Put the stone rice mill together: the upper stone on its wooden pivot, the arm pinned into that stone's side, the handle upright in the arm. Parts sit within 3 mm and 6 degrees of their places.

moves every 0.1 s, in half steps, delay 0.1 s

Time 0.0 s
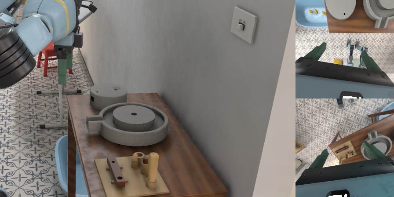C524 R452610524500600500496500600110e435575453 L436621626499600501505501400110e383570682

hold
B504501506
B515502520
B529504538
B540507552
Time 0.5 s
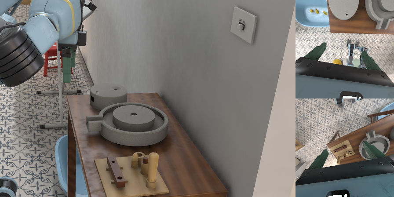C524 R456610529500600500492500600110e439575455 L436621630500600501509501400110e382570683

B544508557
B541507554
B532505543
B520503527
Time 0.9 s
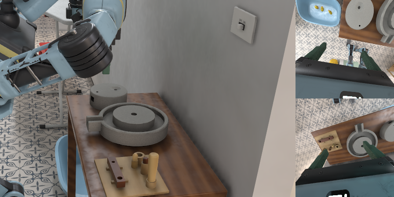C524 R477611553500600500476500597110e471575476 L441622649499600500525500403110e377570692

hold
hold
hold
hold
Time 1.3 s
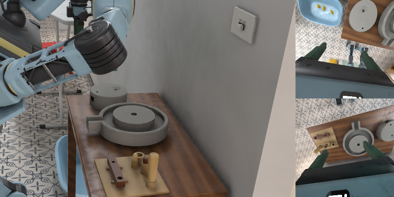C524 R480610557500600500473500596110e480575484 L440621652499600500528501404110e375570694

hold
hold
hold
hold
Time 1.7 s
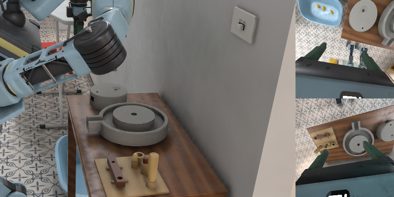C524 R480610557500600500473500596110e479575483 L440621652499600500528501404110e375570694

hold
hold
hold
L500500504
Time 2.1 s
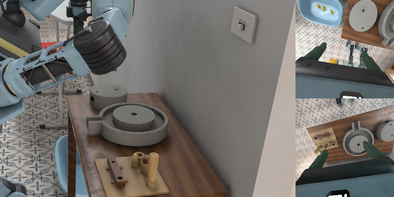C524 R480610557500600500473500596110e479575483 L440621652499600500528501404110e375570694

L499498511498500499500
L499498515499502497500e485504504
L498498521497502496500e479504503
L497496525497502496500e478508505
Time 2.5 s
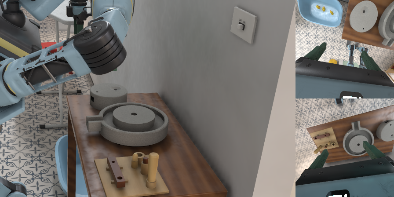C524 R480610557500600500473500596110e479575483 L440621654500600500528500404110e374571695

L497496530497504496500e474514507
L497498534496504496500e471516508
L494500539494504495500e467520508
L493502541495506493500e464524509
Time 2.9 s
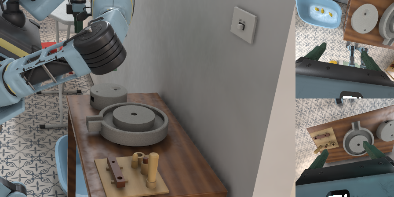C524 R480610557500600500473500596110e479575483 L439620662504600496525495403110e368574696

L492504543495508493500e466528510
L491506545493510492500e466532510
L491510545491510491500e466538510
L492514543491512491500e471542510
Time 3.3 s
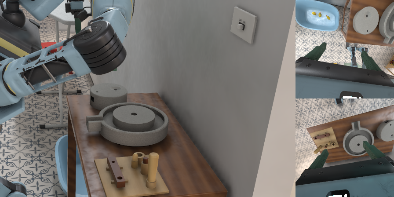C524 R480610557500600500473500596110e479574483 L437621672510599490518488402110e360580698

L493520541491516491500e475544510
L495524538489518490500e477550511
L497528532490520488500e483558512
L502534528490524488500e490558511
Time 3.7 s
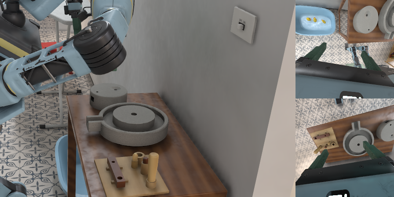C524 R480610557500600500473500596110e479575483 L436626680515597480505479402110e354591701

L507538521490528488500e497556510
L513540515491530487500e506558510
L519542507491532487500e515562510
L524542501492536485500e522560509
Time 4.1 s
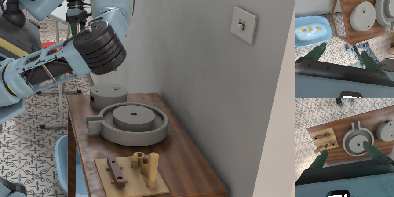C524 R480610557500600500473500596110e479575483 L438634685519593469481472406110e353604703

L529544492492538485500e531556509
L537542485495540484500e539550506
L543538477497544483500e551542505
L545534471497546483500e555540502
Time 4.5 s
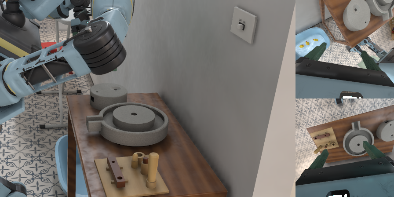C524 R480610557500600500473500596110e479575483 L445644683519589458451471418110e360617705

L545532467499546484500e560532501
L545530462503548486500e561524499
L547522459505548485500e563512498
L548518457505548485500e564502496
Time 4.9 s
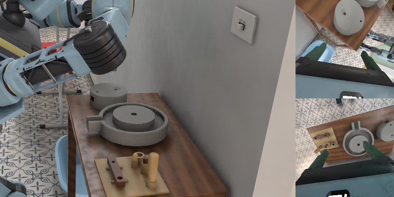C524 R480610557500600500473500596110e479575483 L455651675512587452422479442110e373624705

L546514460507548486500e563500493
L544510461509546487500e563496491
L539508461511544487500e561488490
L537506465512544488500e559478489
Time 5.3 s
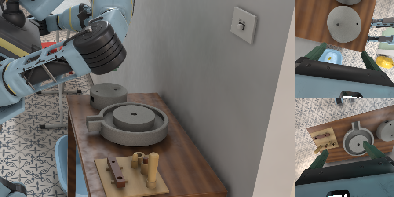C524 R480610557500600500473500596110e479575483 L465654666504589454404490473110e388624703

L535502470514542489500e555476487
L531500473514540489500e552474485
L528500476515536492500e545470486
L525496481514534494500e543470485
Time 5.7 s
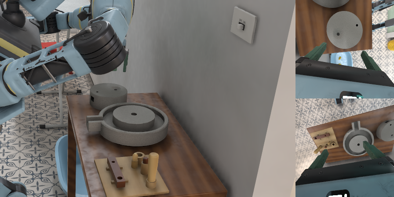C524 R480610557500600500473500596110e479575483 L472654660498593463400499504110e400619701

L522494486514532494500e539472484
L521494490513528495500e532472485
L518494491513524495500e529472486
L513496495513520497500e524476487
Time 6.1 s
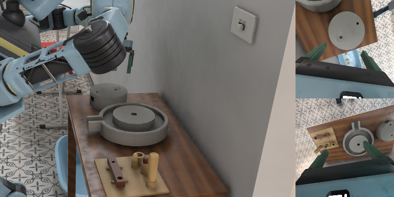C524 R480610557500600500473500596110e479574483 L477653657494596474404501527110e409613697

L513494497511518496500e519476489
L510494498508514497500e516480490
L507496499505510498500e510484494
L504496500505508498500
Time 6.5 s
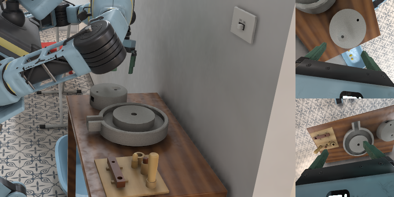C524 R480610557500600500473500596110e479574483 L479652656493598482408500539110e413608695

L503498499
hold
hold
R504508496500504500496 L500516500
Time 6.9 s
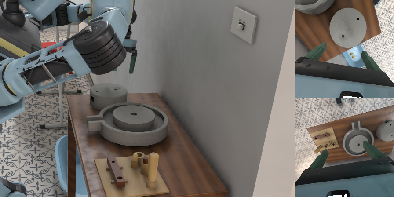C524 R480610557500600500473500596110e479574483 L480652656493599484409500542110e414606694

R509520487500510500486 L500530500
R518536478500518500500 L500536500
R525550468500526500488 L500532500499502502500
R531560460500530500500 L500520500
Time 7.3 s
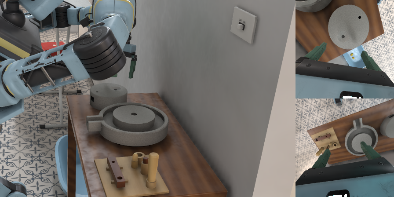C524 R483616554500600500483500598090e480577480 L480658656493598484409500542110e414609694

R535562457500532500488 L501506498
R533562456500534500500e494530457
R532562458500534500489e493530456
R532562458500534500500e494534459
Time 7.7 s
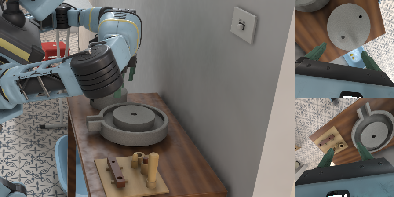C524 R490630544500600500508500600066e480584470 L480660656492598484409500542110e414610694

R535562457500532500488e491530460 L500500500
R535564457500532500500
R532564458500534500497
R531566460500534500500
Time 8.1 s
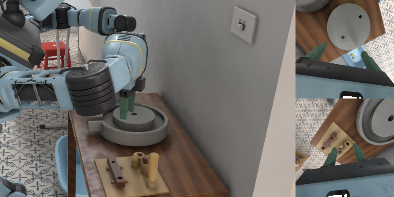C524 R497644535499600500533500594046e478592462 L480659656492598484409500542110e414610694

R530564461499532497500
R528564465499532497500
R523560471500528500500
R514548480500516500500
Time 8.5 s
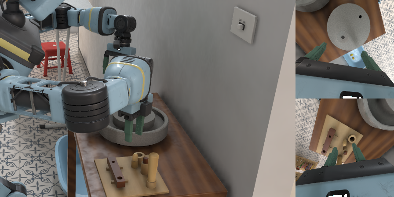C524 R503658526500600500555500583046e476599456 L480659656492598484409500542110e414610694

R507532490501506498500
R502516496e498498499
R500504500500500500500e501496503
Re501496503
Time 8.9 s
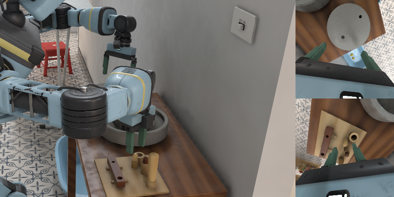C524 R505664524500600500559500581046e475602454 L480660656492598484409500542110e414610694

hold
hold
hold
R499508502
R501518503
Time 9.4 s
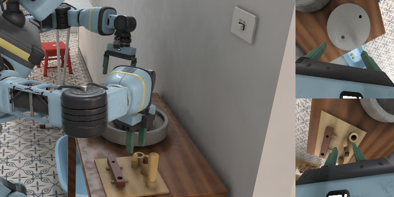C524 R505664524500600500559500581046e475602454 L480659656492598484409500542110e414610694

R501532503
R502540501
R500536500
R500524500
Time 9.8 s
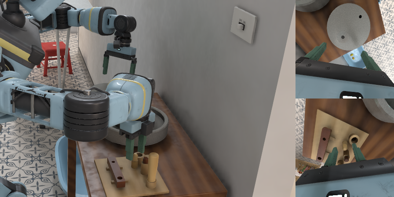C524 R505672525500600500559500581046e476604455 L480659656492598484409500542110e414610694

R500512500
hold
R500500500
R500500500500500500460
R500500500500500500460
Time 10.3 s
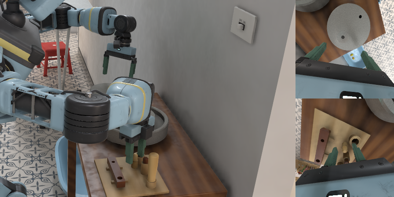C524 R505674525500600500559500581046e477606455 L480659656492598484409500542110e414610694

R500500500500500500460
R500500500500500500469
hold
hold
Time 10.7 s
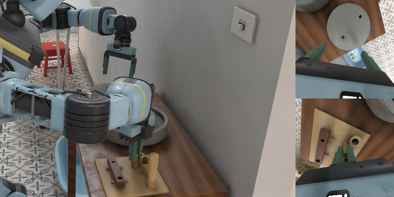C524 R505674525500600500559500581015e477606455 L480659656492598484409500542110e414610694

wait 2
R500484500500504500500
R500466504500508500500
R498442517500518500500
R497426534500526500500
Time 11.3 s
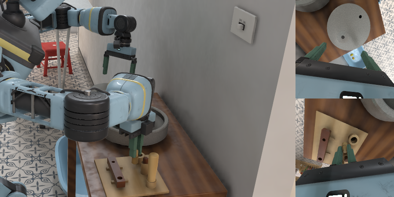C524 R505669526500600500563500578016e476604455 L480659656492598484409500542110e414610694

R496424558500532500500e521456548
R495438578499534502500
R494454593499536502500
R493468599500536500500
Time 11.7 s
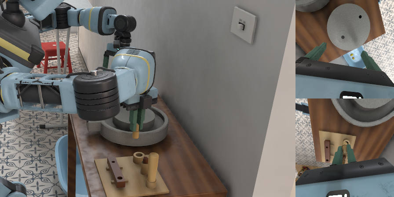C524 R504654540500600500580500560015e481596465 L480659656492598484409500542110e414610694

R493478604501534498500e524472592
R493488604501534498500
R492498606500534500500
R492508606500534500500
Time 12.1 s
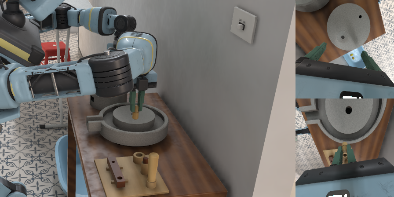C524 R503649560500600499592500539015e486591486 L480660656492598484409499542110e414610694

R495518600501534498500
R494524589503530499500
R497526561503520499500
R500524531 L500500500
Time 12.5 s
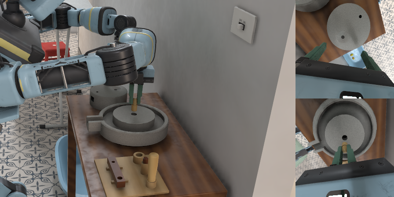C524 R501654583500600500599501513015e488592507 L480660656492598484409500542110e414610694

R499516511
R499506502500500500500
hold
hold
hold
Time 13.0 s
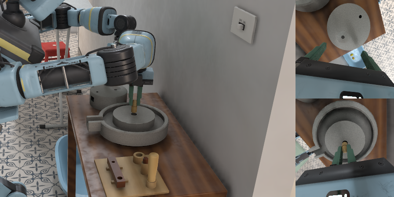C524 R501656586500600500599500511015e488594511 L480659656492598484409500542110e414610694

R500504500
R503510499
R503514499
R500516500e501504503
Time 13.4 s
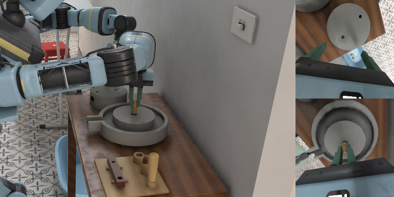C524 R502657586500600500599500511015e488595511 L480659656492598484409500542110e414610694

R500520500e500502500
R500522500
R500524500
R500522500
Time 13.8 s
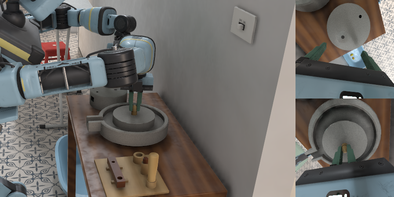C524 R502662586500600500599500511015e489596511 L480660656492598484409500542110e414610694

R500516500
hold
hold
R500504500500500500520
hold
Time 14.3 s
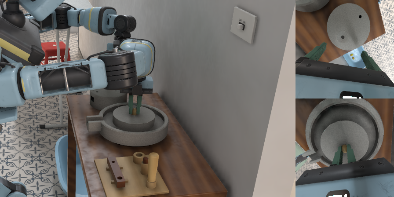C524 R502665586500600500599500511015e489598512 L480659656492598484409500542110e414610694

hold
hold
hold
hold
R500484500
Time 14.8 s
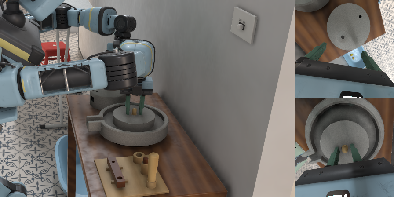C524 R502665586500600500599500511035e489598512 L480659656492598484409500542110e414610694

R499466502502502501513
R495440506509508500500
R488422516517514497520
R472420535521520497500
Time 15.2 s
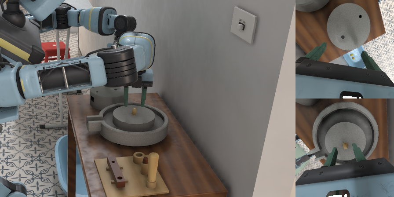C524 R501655587501600504600499507055e488595510 L480660656492598484409500542110e414610694

R456434554524522496520
R441456569526524497500e489470517
R433478576526524497521
R431500580526524497500
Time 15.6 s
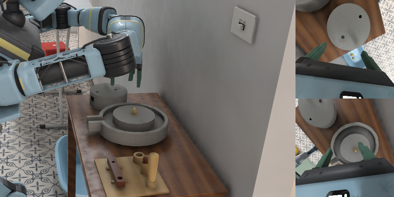C524 R491643600506597522599496489088e486587510 L480659656492598484409500542110e414610694

R431514580527524495515
R433526576527524495500
R438538572526524497500
R447550563526522497500
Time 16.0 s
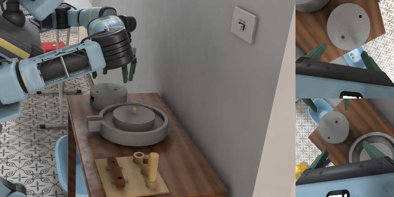C524 R476646617515591539595497470110e484586520 L480660656492598484409500542110e414610694

R456558552524520496500
R473550531516514499500e493520537
R489536513507506499500
R496518503
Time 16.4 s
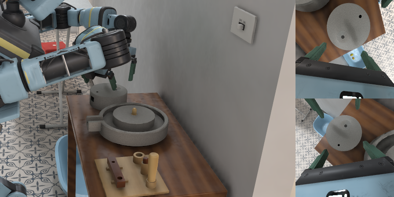C524 R468657627523584549591500458110e482590531 L480659656492598484409500542110e414610694

hold
hold
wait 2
R503512499 L499512502
R504526500 L500526504
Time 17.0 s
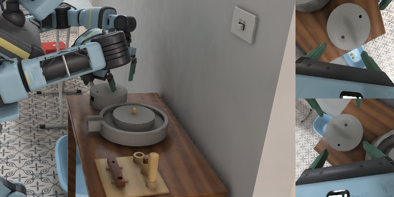C524 R468659627523584550591500458110e482591532 L480660656492598484409500542110e414610694

R504546502 L499546506
R504562502 L499562506e494520504
R502572501 L501572503e497522501
R500568500 L502568501e504524497
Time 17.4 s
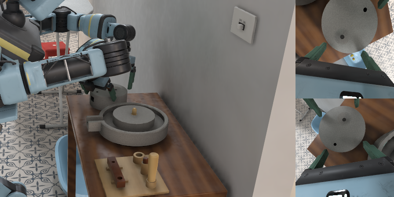C524 R469671627523584549591500458110e483597533 L480671658492598484409499542110e413614695

R500552500 L501552498
R500534500 L499532497
R504514506 L496514494
R507504512 L493506488
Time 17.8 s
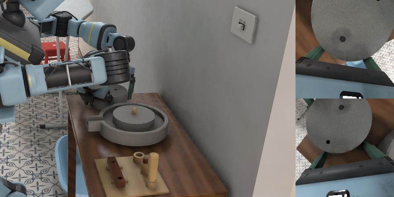C524 R469681627523584549591500458110e483605535 L480681657492598484409499542110e414618694

R506500514e496496509 L494502486
R510498516e495496511 L493500483
R509494518503502499500e496498507 L492498480
R510490516 L492494480
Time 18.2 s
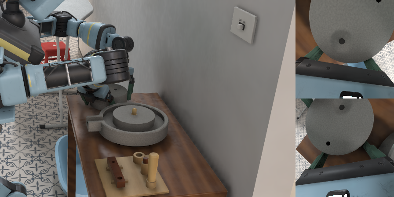C524 R469681628522585548591500459110e483605536 L479681657493599486409500542110e414618694

R510482516 L492488480495500502500
R509472518 L494480481
R509466518 L494474481
R510464516 L494470481
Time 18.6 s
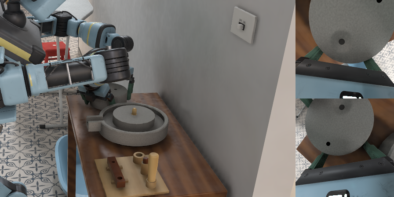C524 R469680628521586547591500459110e483604536 L479680657493599487409499542110e413618695

L493476479
R511478514
hold
hold
R512472517 L493476479
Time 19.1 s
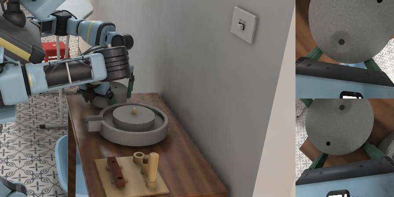C524 R469678628521586547591500459110e483602536 L479679657493599488409499542110e413617695

R512460517 L492464476
R516442512509500495500 L494444472492498503500
R519428507509498495500e502460479 L494432468492496503500
R524422501511494496500e504456469 L496426462490492502500e509468495
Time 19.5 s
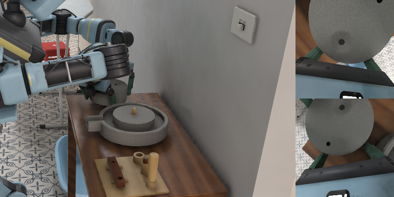C524 R469674628520586546592500460110e483600535 L479674657493599488409499541110e413615695

R529424494511488496500 L497430456490486502500
R537430485511484496500 L500434446490480502500
R541436476511480496500 L502442438491478500500
R545444471511476496500 L503450430491474500500
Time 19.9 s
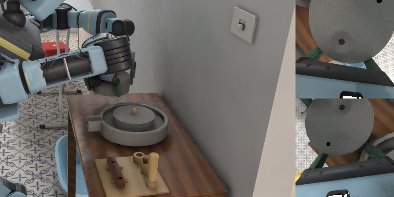C524 R472663624516586548595500468110e485592525 L480663654495599487406499533110e415610694

R546450469513472497500 L505454427491470500500
R547458468513472497500 L505462422489468499500
R547462468512470499500 L507466419489468499500
R547468468513470500500 L509470415487468498500e526480479
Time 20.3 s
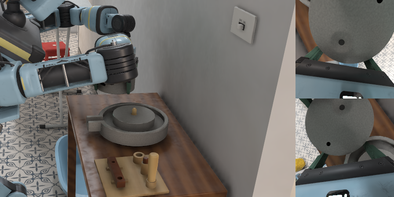C524 R480656613504587550600500490110e488593509 L482656644497599488401499511110e419607691

R546472469513470500500 L509472413488468496500e527480478
R544474470513470500500 L509474413489468495500
R541476471513472502500 L510476411489468495500
R540480473511472501500 L511476410489470495500
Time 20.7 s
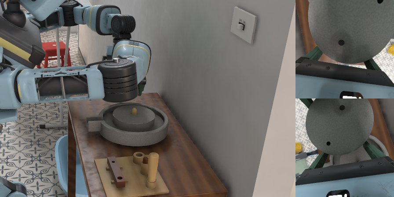C524 R492653599489586549598501521110e490600496 L484654630501599488402498480110e425604686

R537482476510472503500 L513478410490470493500
R536482477510472503500 L514480409488470492500
R534484477510472503500 L514480409488470492500e529484463
R530486479511472505500 L516480410489470490500
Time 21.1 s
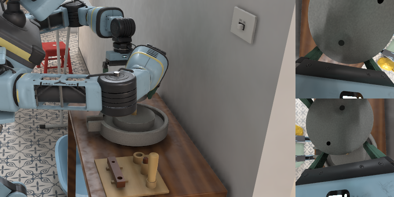C524 R501652588476586544589501546110e490606491 L487653617504599489411499455110e433602679

R528486480509474504500 L517480410491472491500
R521488486509480504500 L516480419491476491500
R513486495509484504500 L514480431492482489500
R504486504506490505500 L512480444492488489500
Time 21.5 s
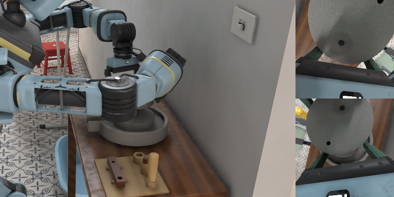C524 R509653579466586538576501565110e490609491 L489654605506599490423499436110e440600669

R496484512506498505500 L511480456492494489500
R491484518
R487484522505506507500e498492504 L506478474
hold
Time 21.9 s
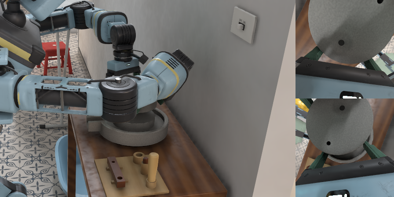C524 R513653575462586535568500573110e490610493 L491654598508599491431499428110e442600666

hold
hold
R483494525 L503488477
R480504526 L502496479
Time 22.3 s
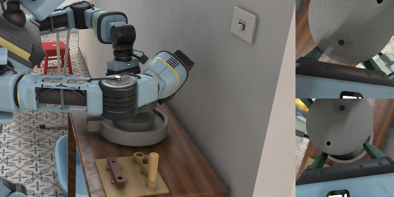C524 R513653575462586535568501573110e490609493 L491654598508599491431499428110e442600666

R480508526 L502500479
R484504523 L504498478492506489500
R486504524 L505500476
R486506524 L507500477e500500500
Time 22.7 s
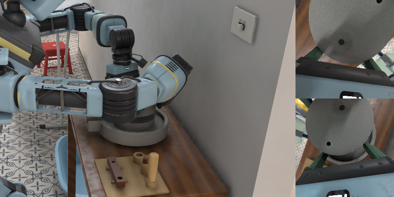C524 R512658575462586534568501573110e490611493 L490658599508599491431499428110e442602666

R486504524 L507500477
R486502524 L505498476
R484500523 L505494476
R486496524 L507492477
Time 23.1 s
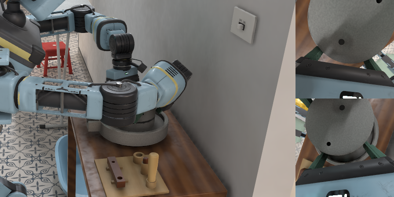C524 R512662575462586534568501573110e490613493 L490663599508599491431499428110e442604666

R486496524 L507492477
R486498524 L507496477
R486498524
hold
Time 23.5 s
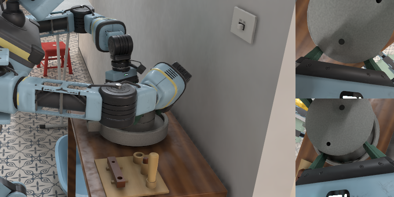C524 R512663575462586535568500573110e490614493 L490663599510599491431500428110e442604667

hold
R494498517 L499496484
R502496510 L493494492
R507488504 L486488497
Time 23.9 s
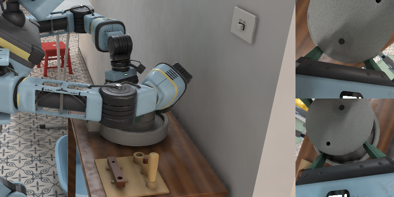C524 R512663575461585535568501573110e490614493 L490663599511599490431500428110e442604667

R512476499 L483478503
R507454499 L487456503
R502442496502504501496e500486496 L496440503e491466505
R498444490502504501500e497474483 L498436508
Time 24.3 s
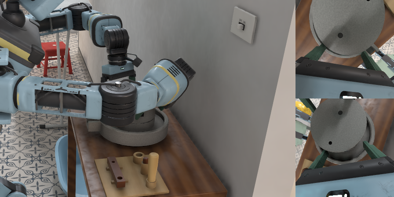C524 R514657575461584538570501571110e490613493 L487657599512598488429500429110e440602670

R496456480502506501490e497468474 L495438520
R489472454500512500500 L489446546
R480486428500516500489 L483456570
R477500411502516501500 L478468585e445490557
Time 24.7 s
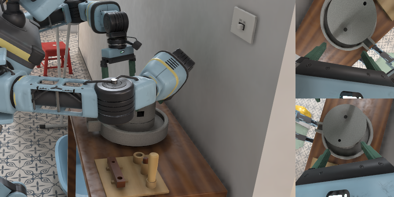C524 R512649568464584541575500566090e489608485 L486644606512598487429500429110e436596674

R477510406502516501489 L475478590e440496558
R475516405501518503500 L476484593e440504553
R475520405501518503489 L476486593e438504549
R477522406501518503500 L479486588
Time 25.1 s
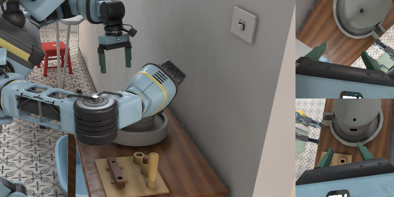C524 R506651547469583546583500556068e481609462 L480639626512598487429500429110e423596686

R476524408501518503489 L479486579
R476528408502516501500 L485490557
R476530408500516500500 L492492534
R476532408500518500500 L496496516
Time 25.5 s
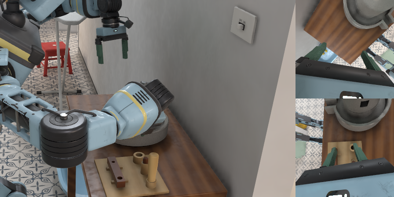C524 R501657527476582551590499544052e467613443 L476637641512598487429499429110e411597694

R476536412501518503500 L500498504
R476538421501516503500
R479538434502514501497
R483534458500508500497
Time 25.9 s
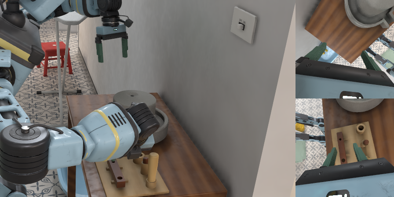C524 R495665508482582554595500532052e450614429 L476636642512598487429499429110e410597695

R489526481
R496514496
hold
hold
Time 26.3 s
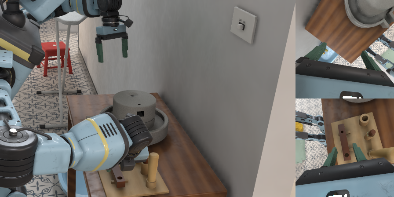C524 R493669504483582555596500530049e444615426 L476636642512598487429499429110e410597695

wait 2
R498504504
R498510508
R495518515
R492526521
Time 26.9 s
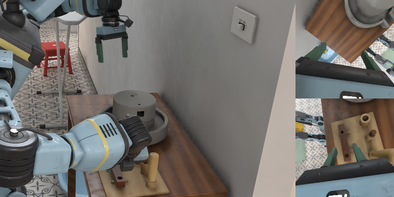C524 R493670505483582555596500530049e444615426 L476636642512598487429499429110e410597695

R492530521
R493528519
R495520515
R497514510
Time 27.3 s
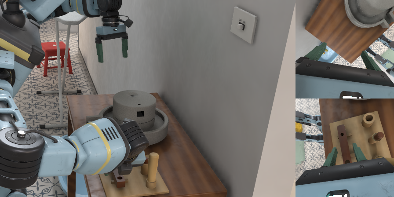C524 R491676509483582555595500530049e447616428 L476636642512598487429499429110e410597695

hold
hold
R500500500500500500460
R500500500500500500460
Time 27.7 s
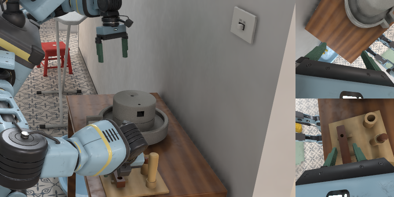C524 R491678511483582555596500530049e447617428 L476636642512598487429499429110e410597695

R500500500500500500460
R500500500500500500468
hold
hold
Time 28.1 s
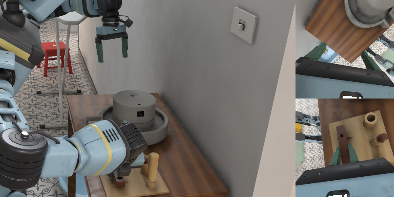C524 R491678511483582555596500530024e447617428 L476636642512598487429499429110e410597695

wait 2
R500488500
R502474501
R510458512
R520448528e525486512
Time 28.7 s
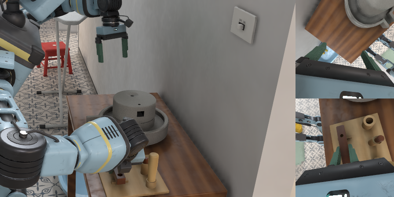C524 R491674511483582555596500530024e447616428 L476636642512598487429499429110e410597695

R532448547
R543454562
R548466570
R549472573
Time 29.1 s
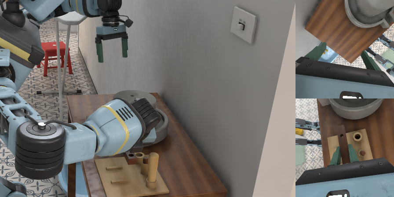C524 R499664522483582554595500530024e456614434 L476636642512598487429499429110e410597695

R547476577
R543482579
R537486579e555490565
R529488572
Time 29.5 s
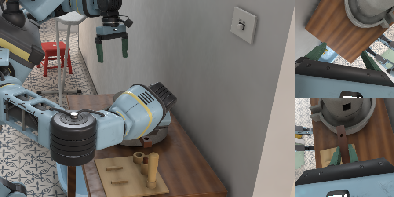C524 R509659539482582554595501530024e471614447 L476636642512598487429500429110e410597695

R515494554
R504498533
R500498513500502500500
R498500504
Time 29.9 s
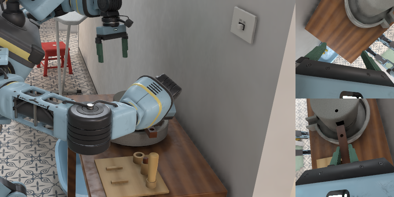C524 R512658549483582555596500529024e478613457 L476636642512598487429499429110e410597695

hold
hold
hold
R499500506500496500500
R500500513500494500500
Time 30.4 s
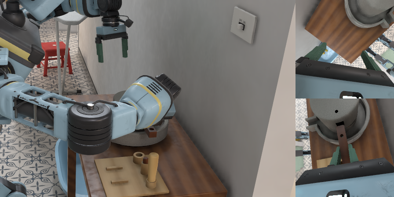C524 R512658550483582554596500529024e478612457 L476636642512598487429499429110e410597695

R498500517
R495500520
R489500526
R489500532
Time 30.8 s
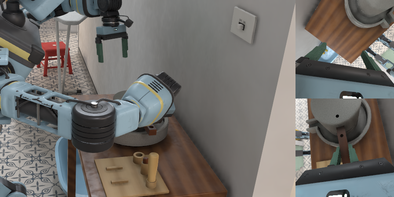C524 R512658554482582554595500531024e480613460 L476636642512598487429499429110e410597695

R487500536
R486500538
R486500533502500501500e509492518
R486500529502502501500
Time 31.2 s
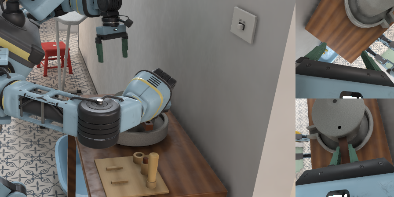C524 R509658562482582554595500531024e482613464 L476636642512598487429499429110e410597695

R488498521500504500500
R489498513500504500500
R492498507
R493500505
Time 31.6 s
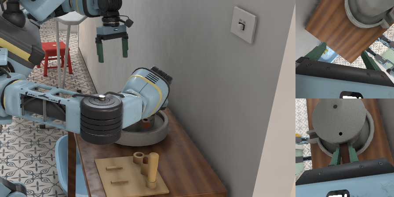C524 R508658565484582555596500528024e483611466 L476636642512598487429499429110e410597695

hold
hold
R493500505500500500520
hold
hold
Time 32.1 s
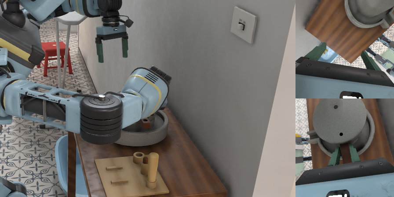C524 R507658566484582555596500528036e483611466 L476636642512598487429499429110e410597695

hold
hold
hold
hold
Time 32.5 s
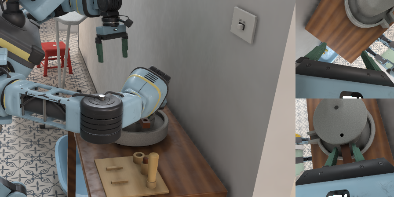C524 R507658566484582555596500528044e483611466 L476636642512598487429499429110e410597695

R504490493
R506476483
R511460465492500498500
R512452448482500496500
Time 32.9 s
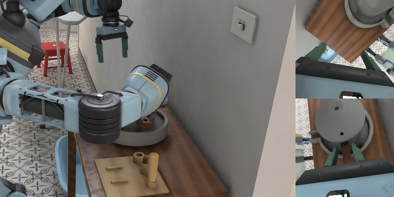C524 R507655563484582554596500528044e483610465 L476636642512598487429499429110e410597695

R515458429473500491500
R514474413469500491500
R514494404467502490500
R512512403465502489500e479482470
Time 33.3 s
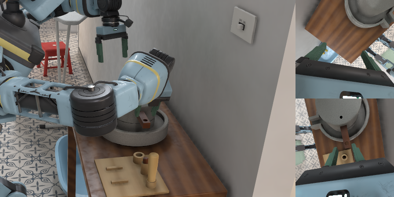C524 R510647546489592537596500528044e480603461 L476636642512598487429499429110e410597695

R509528404465500489500e480486472
R508538408466500492500e483494476
R507548419468500493500
R504550433471500490500
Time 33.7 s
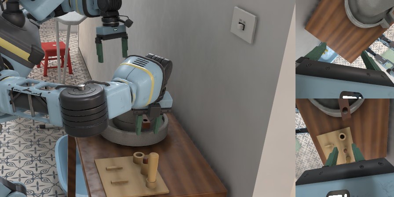C524 R512654526496599512596500527044e475601454 L476636642512598487429499429110e410597695

R502542459481500493500
R501530480490500497500
R501516494
hold
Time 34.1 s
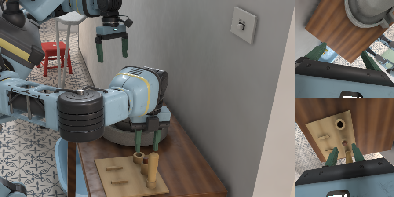C524 R512662518500600500596500527044e474603452 L476636642512598487429499429110e410597695

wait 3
R500508500
R500518500
R500530500
R500538500
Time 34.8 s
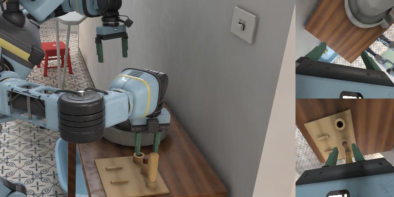C524 R512664518500600500596500527044e474604452 L476636642512598487429499429110e410597695

R500534500
R500522500
R500510500
hold
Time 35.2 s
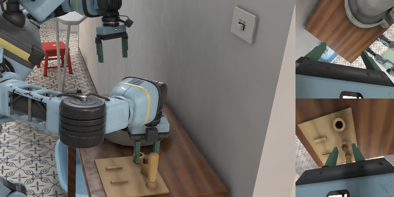C524 R513670518500600500596500527044e475607452 L476636642512598487429499429110e410597695

R500500500
R500500500500500500460
R500500500500500500460
R500500500500500500466
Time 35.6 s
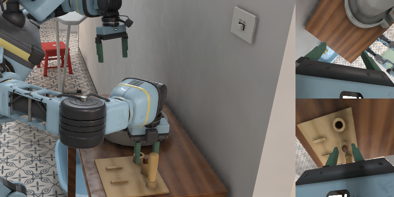C524 R513671518500600500596500527034e475607452 L476636642512598487429499429110e410597695

hold
hold
hold
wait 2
R500488500
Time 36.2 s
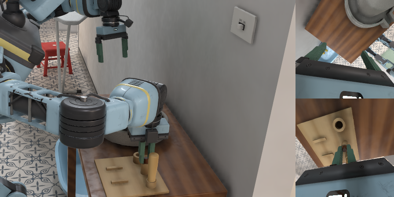C524 R513671518500600500596500527015e475607452 L476636642512598487429499429110e410597695

R500472500
R499450502e497474501 Le500500500
R499432506
R497422523
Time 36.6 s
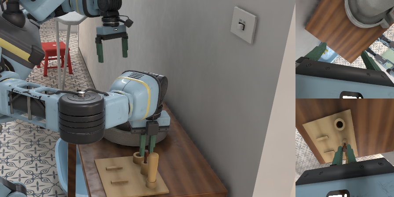C524 R513663518500600500596500527015e474604452 L476636642512598487429499429110e410597695

R495424542
R492432561
R488442574
R486454582e526466564
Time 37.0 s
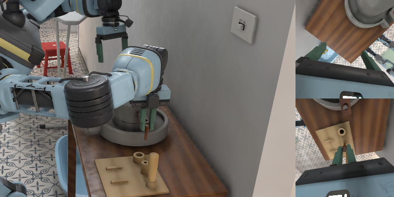C524 R511647529500600500596500527015e477597458 L476636642512598487429500429110e410597695

R488460588e526468573
R489468590e525474577
R488472592e521476580
R486478591e517480582
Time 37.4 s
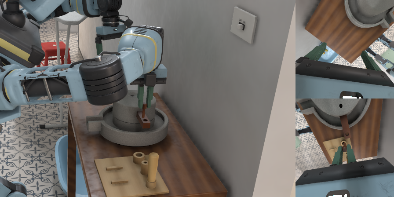C524 R509639546500600500596500527015e483590474 L476636642512598487429499429110e410597695

R486486591e513484582
R488496588
R489504577
R491512549
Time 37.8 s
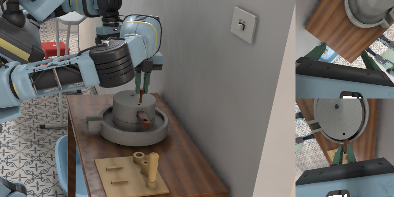C524 R506636568500600500596500527015e486587492 L476636642512598487429499429110e410597695

R497516525
R500512509
hold
hold
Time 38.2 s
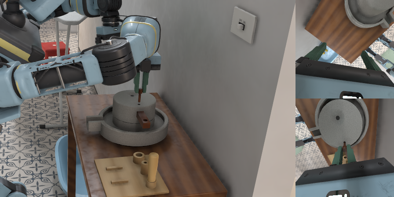C524 R505639573500600500596500527015e487588499 L476636642512598487429500429110e410597695

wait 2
R500502500
R500508500
R500514500
R500518500
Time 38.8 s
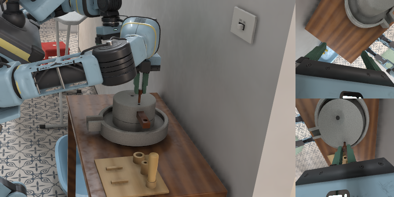C524 R505640573500600500596500527015e487588499 L476636642512598487429499429110e410597695

R500524500
R500530500
R500534500
R500532500
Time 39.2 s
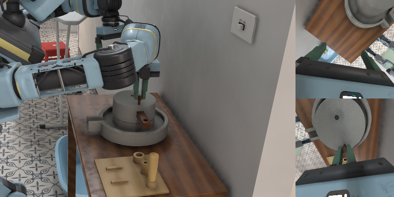C524 R505645573500600500596500527015e488591499 L476636642512598487429499429110e410597695

R500520500
R500508500
hold
hold
R500502500500500500520
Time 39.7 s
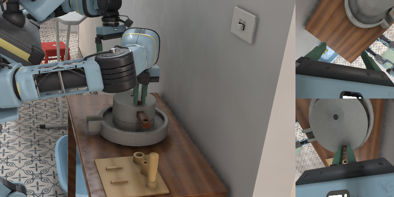C524 R505649573500600500596500527015e489593499 L476636642512598487429500429110e410597695

hold
hold
hold
hold
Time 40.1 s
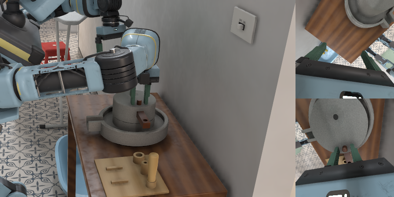C524 R505649573500600500596500527035e489593499 L476636642512598487429499429110e410597695

hold
R500486500
R500472496500500500503
R502462483
R506462465499500502503
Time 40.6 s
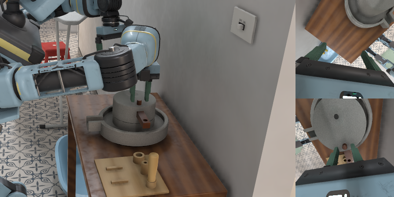C524 R505645572500600500596500527038e488592498 L476636642512598487429499429110e410597695

R511470436e491484446
R517478412500500500504e485486421
R517488402
R518496400500500500504
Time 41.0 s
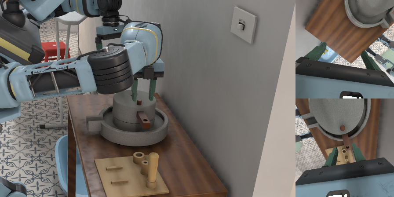C524 R508639557500600500596500527045e486589486 L476636642512598487429499429110e410597695

R518502400
R518506400500500500505
R518510400
R518512400e466512429
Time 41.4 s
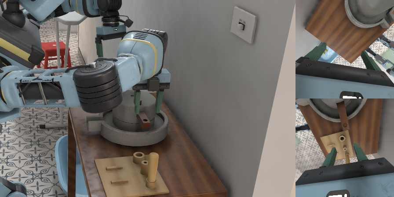C524 R512640535500600501596500527054e481592467 L476636642512598487429499429110e410597695

R519514402
R518518404
R517526408
R516530419
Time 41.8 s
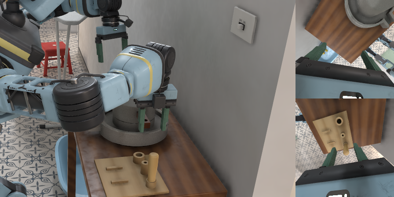C524 R515644513500600501596500527054e473596452 L476636642512598487429499429110e410597695

R510528443
R506524470
R503514490
hold
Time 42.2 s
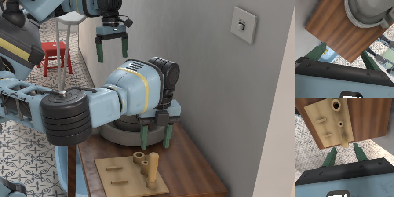C524 R517650502500600501596500527054e468601445 L476636642512598487429499429110e410597695

hold
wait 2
R500506500
R500516500
R498530499
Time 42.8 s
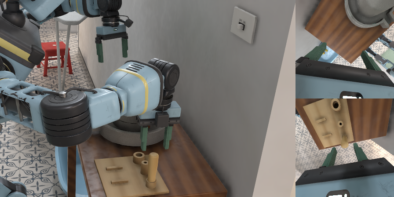C524 R517650502500600500596500527054e468601445 L476636642512598487429499429110e410597695

R500540500
R500544500
R500540500e500506500
R500530500
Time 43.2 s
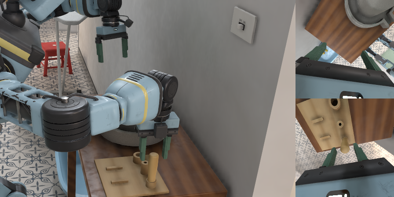C524 R517659502500600500596500527054e468604444 L476636642512598487429499429110e410597695

R499518502
R500510500
hold
R500500500
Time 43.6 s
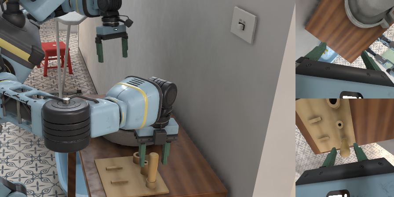C524 R517663502500600500596500527054e468605444 L476636642512598487429500429110e410597695

R500500500500500500460
R500500500500500500460
R500500500500500500460
R500500500500500500462
hold
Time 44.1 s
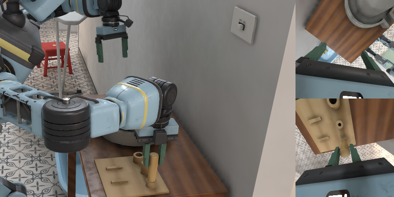C524 R517663502500600500596500527028e468605444 L476636642512598487429499429110e410597695

hold
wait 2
R500486500
R499472502
R498454508
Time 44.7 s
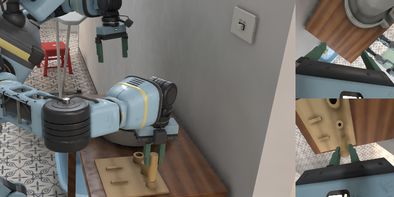C524 R517662502500600500596500527027e468605444 L476636642512598487429499429110e410597695

R497442519
R495434542
R493436564
R491444578e532462552
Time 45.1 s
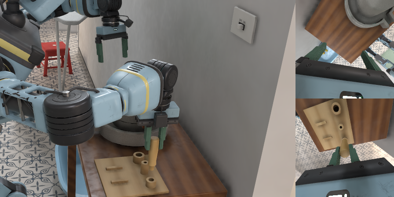C524 R517650507500600500596500527027e470601447 L476636642512598487429500429110e410597695

R489452586e533462559
R490456589e533468563
R489462590e533472570
R488466592e529472572
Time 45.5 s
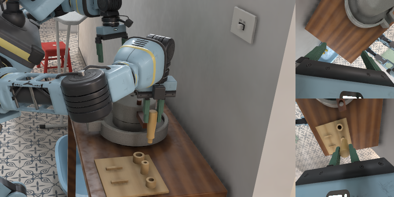C524 R515640523500600500596500527027e477593460 L476636642512598487429499429110e410597695

R488472592e525474575
R488482588
R491494576
R495506551
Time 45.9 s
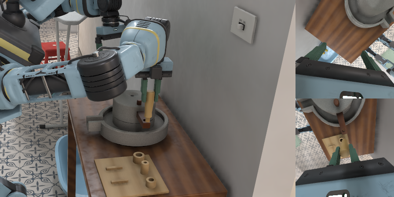C524 R512632545500600500596500527027e483588476 L476636642512598487429499429110e410597695

R497514525
R498510508
hold
hold
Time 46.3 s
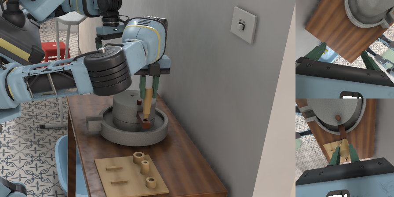C524 R511634553500600500596500527027e485588482 L476636642512598487429500429110e410597695

hold
hold
R500504500
R498508499
R498514499
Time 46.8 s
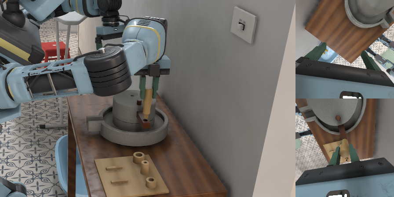C524 R511635553500600500596500527027e485588482 L476636642512598487429499429110e410597695

R498518499
R500526500
R500528500
R498520499
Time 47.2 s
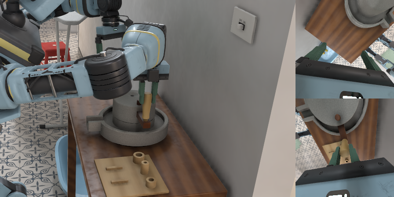C524 R511640553500600500596500527027e485590481 L476636642512598487429499429110e410597695

R498508499
R496502498
hold
R496500498
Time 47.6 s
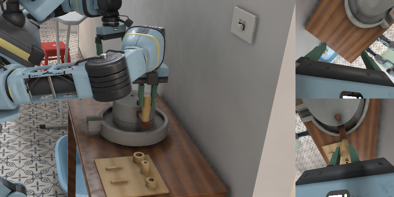C524 R511641553501600501596499527027e485591481 L476636642512598487429499429110e410597695

hold
hold
R496502498
R494502499
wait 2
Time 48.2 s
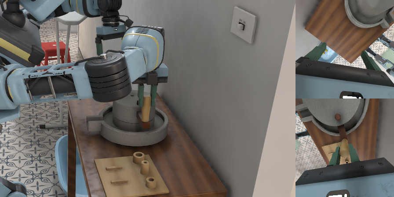C524 R511641553501600501596498527027e485591480 L476636642512598487429499429110e410597695

R496502498498500504520
hold
hold
hold
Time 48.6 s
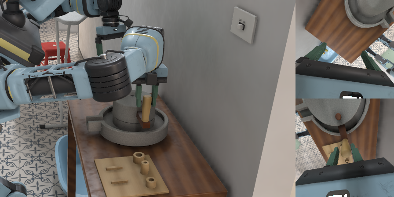C524 R510641552501600500596499527045e485591480 L476636642512598487429499429110e410597695

hold
hold
R500488500
R498472499500500500506
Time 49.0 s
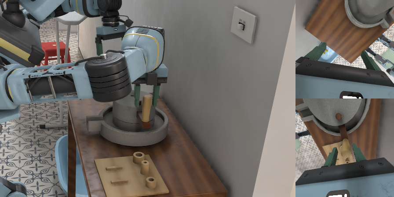C524 R510641552500600500596500527047e485591480 L476636642512598487429499429110e410597695

R498452499e492472503
R500438496500500500526
R499438479
R496446458500500500535
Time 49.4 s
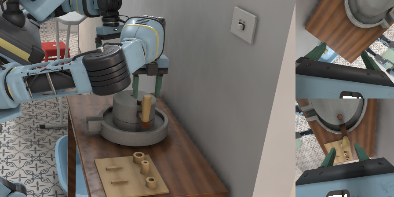C524 R510632552500600500596500527067e484586481 L476636642512598487429499429110e410597695

R493462434
R492474418500500500521
R492482416
R493486423e472504439
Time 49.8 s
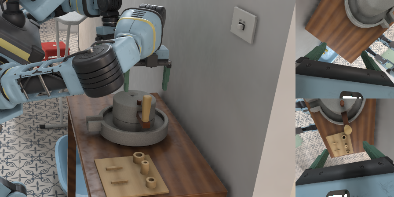C524 R508623539500600501596499527110e479585470 L476636642512598487429499429110e410597695

R493490445e477500457
R496492467
R498496486
hold
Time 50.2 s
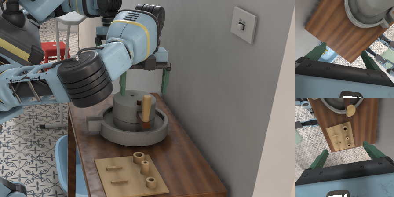C524 R507620526500600500596500527110e475586460 L476636642512598487429499429110e410597695

hold
hold
hold
hold
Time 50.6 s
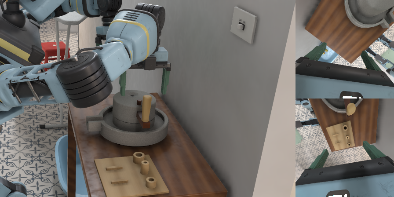C524 R507620526500600500596500527110e474585460 L476636642512598487429499429110e410597695

hold
hold
hold
hold
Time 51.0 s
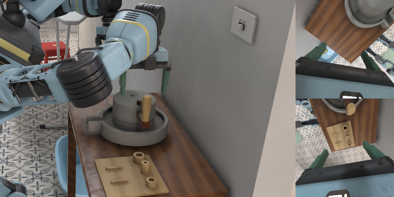C524 R507620526500600500596500527110e474585460 L476636642512598487429499429110e410597695

done
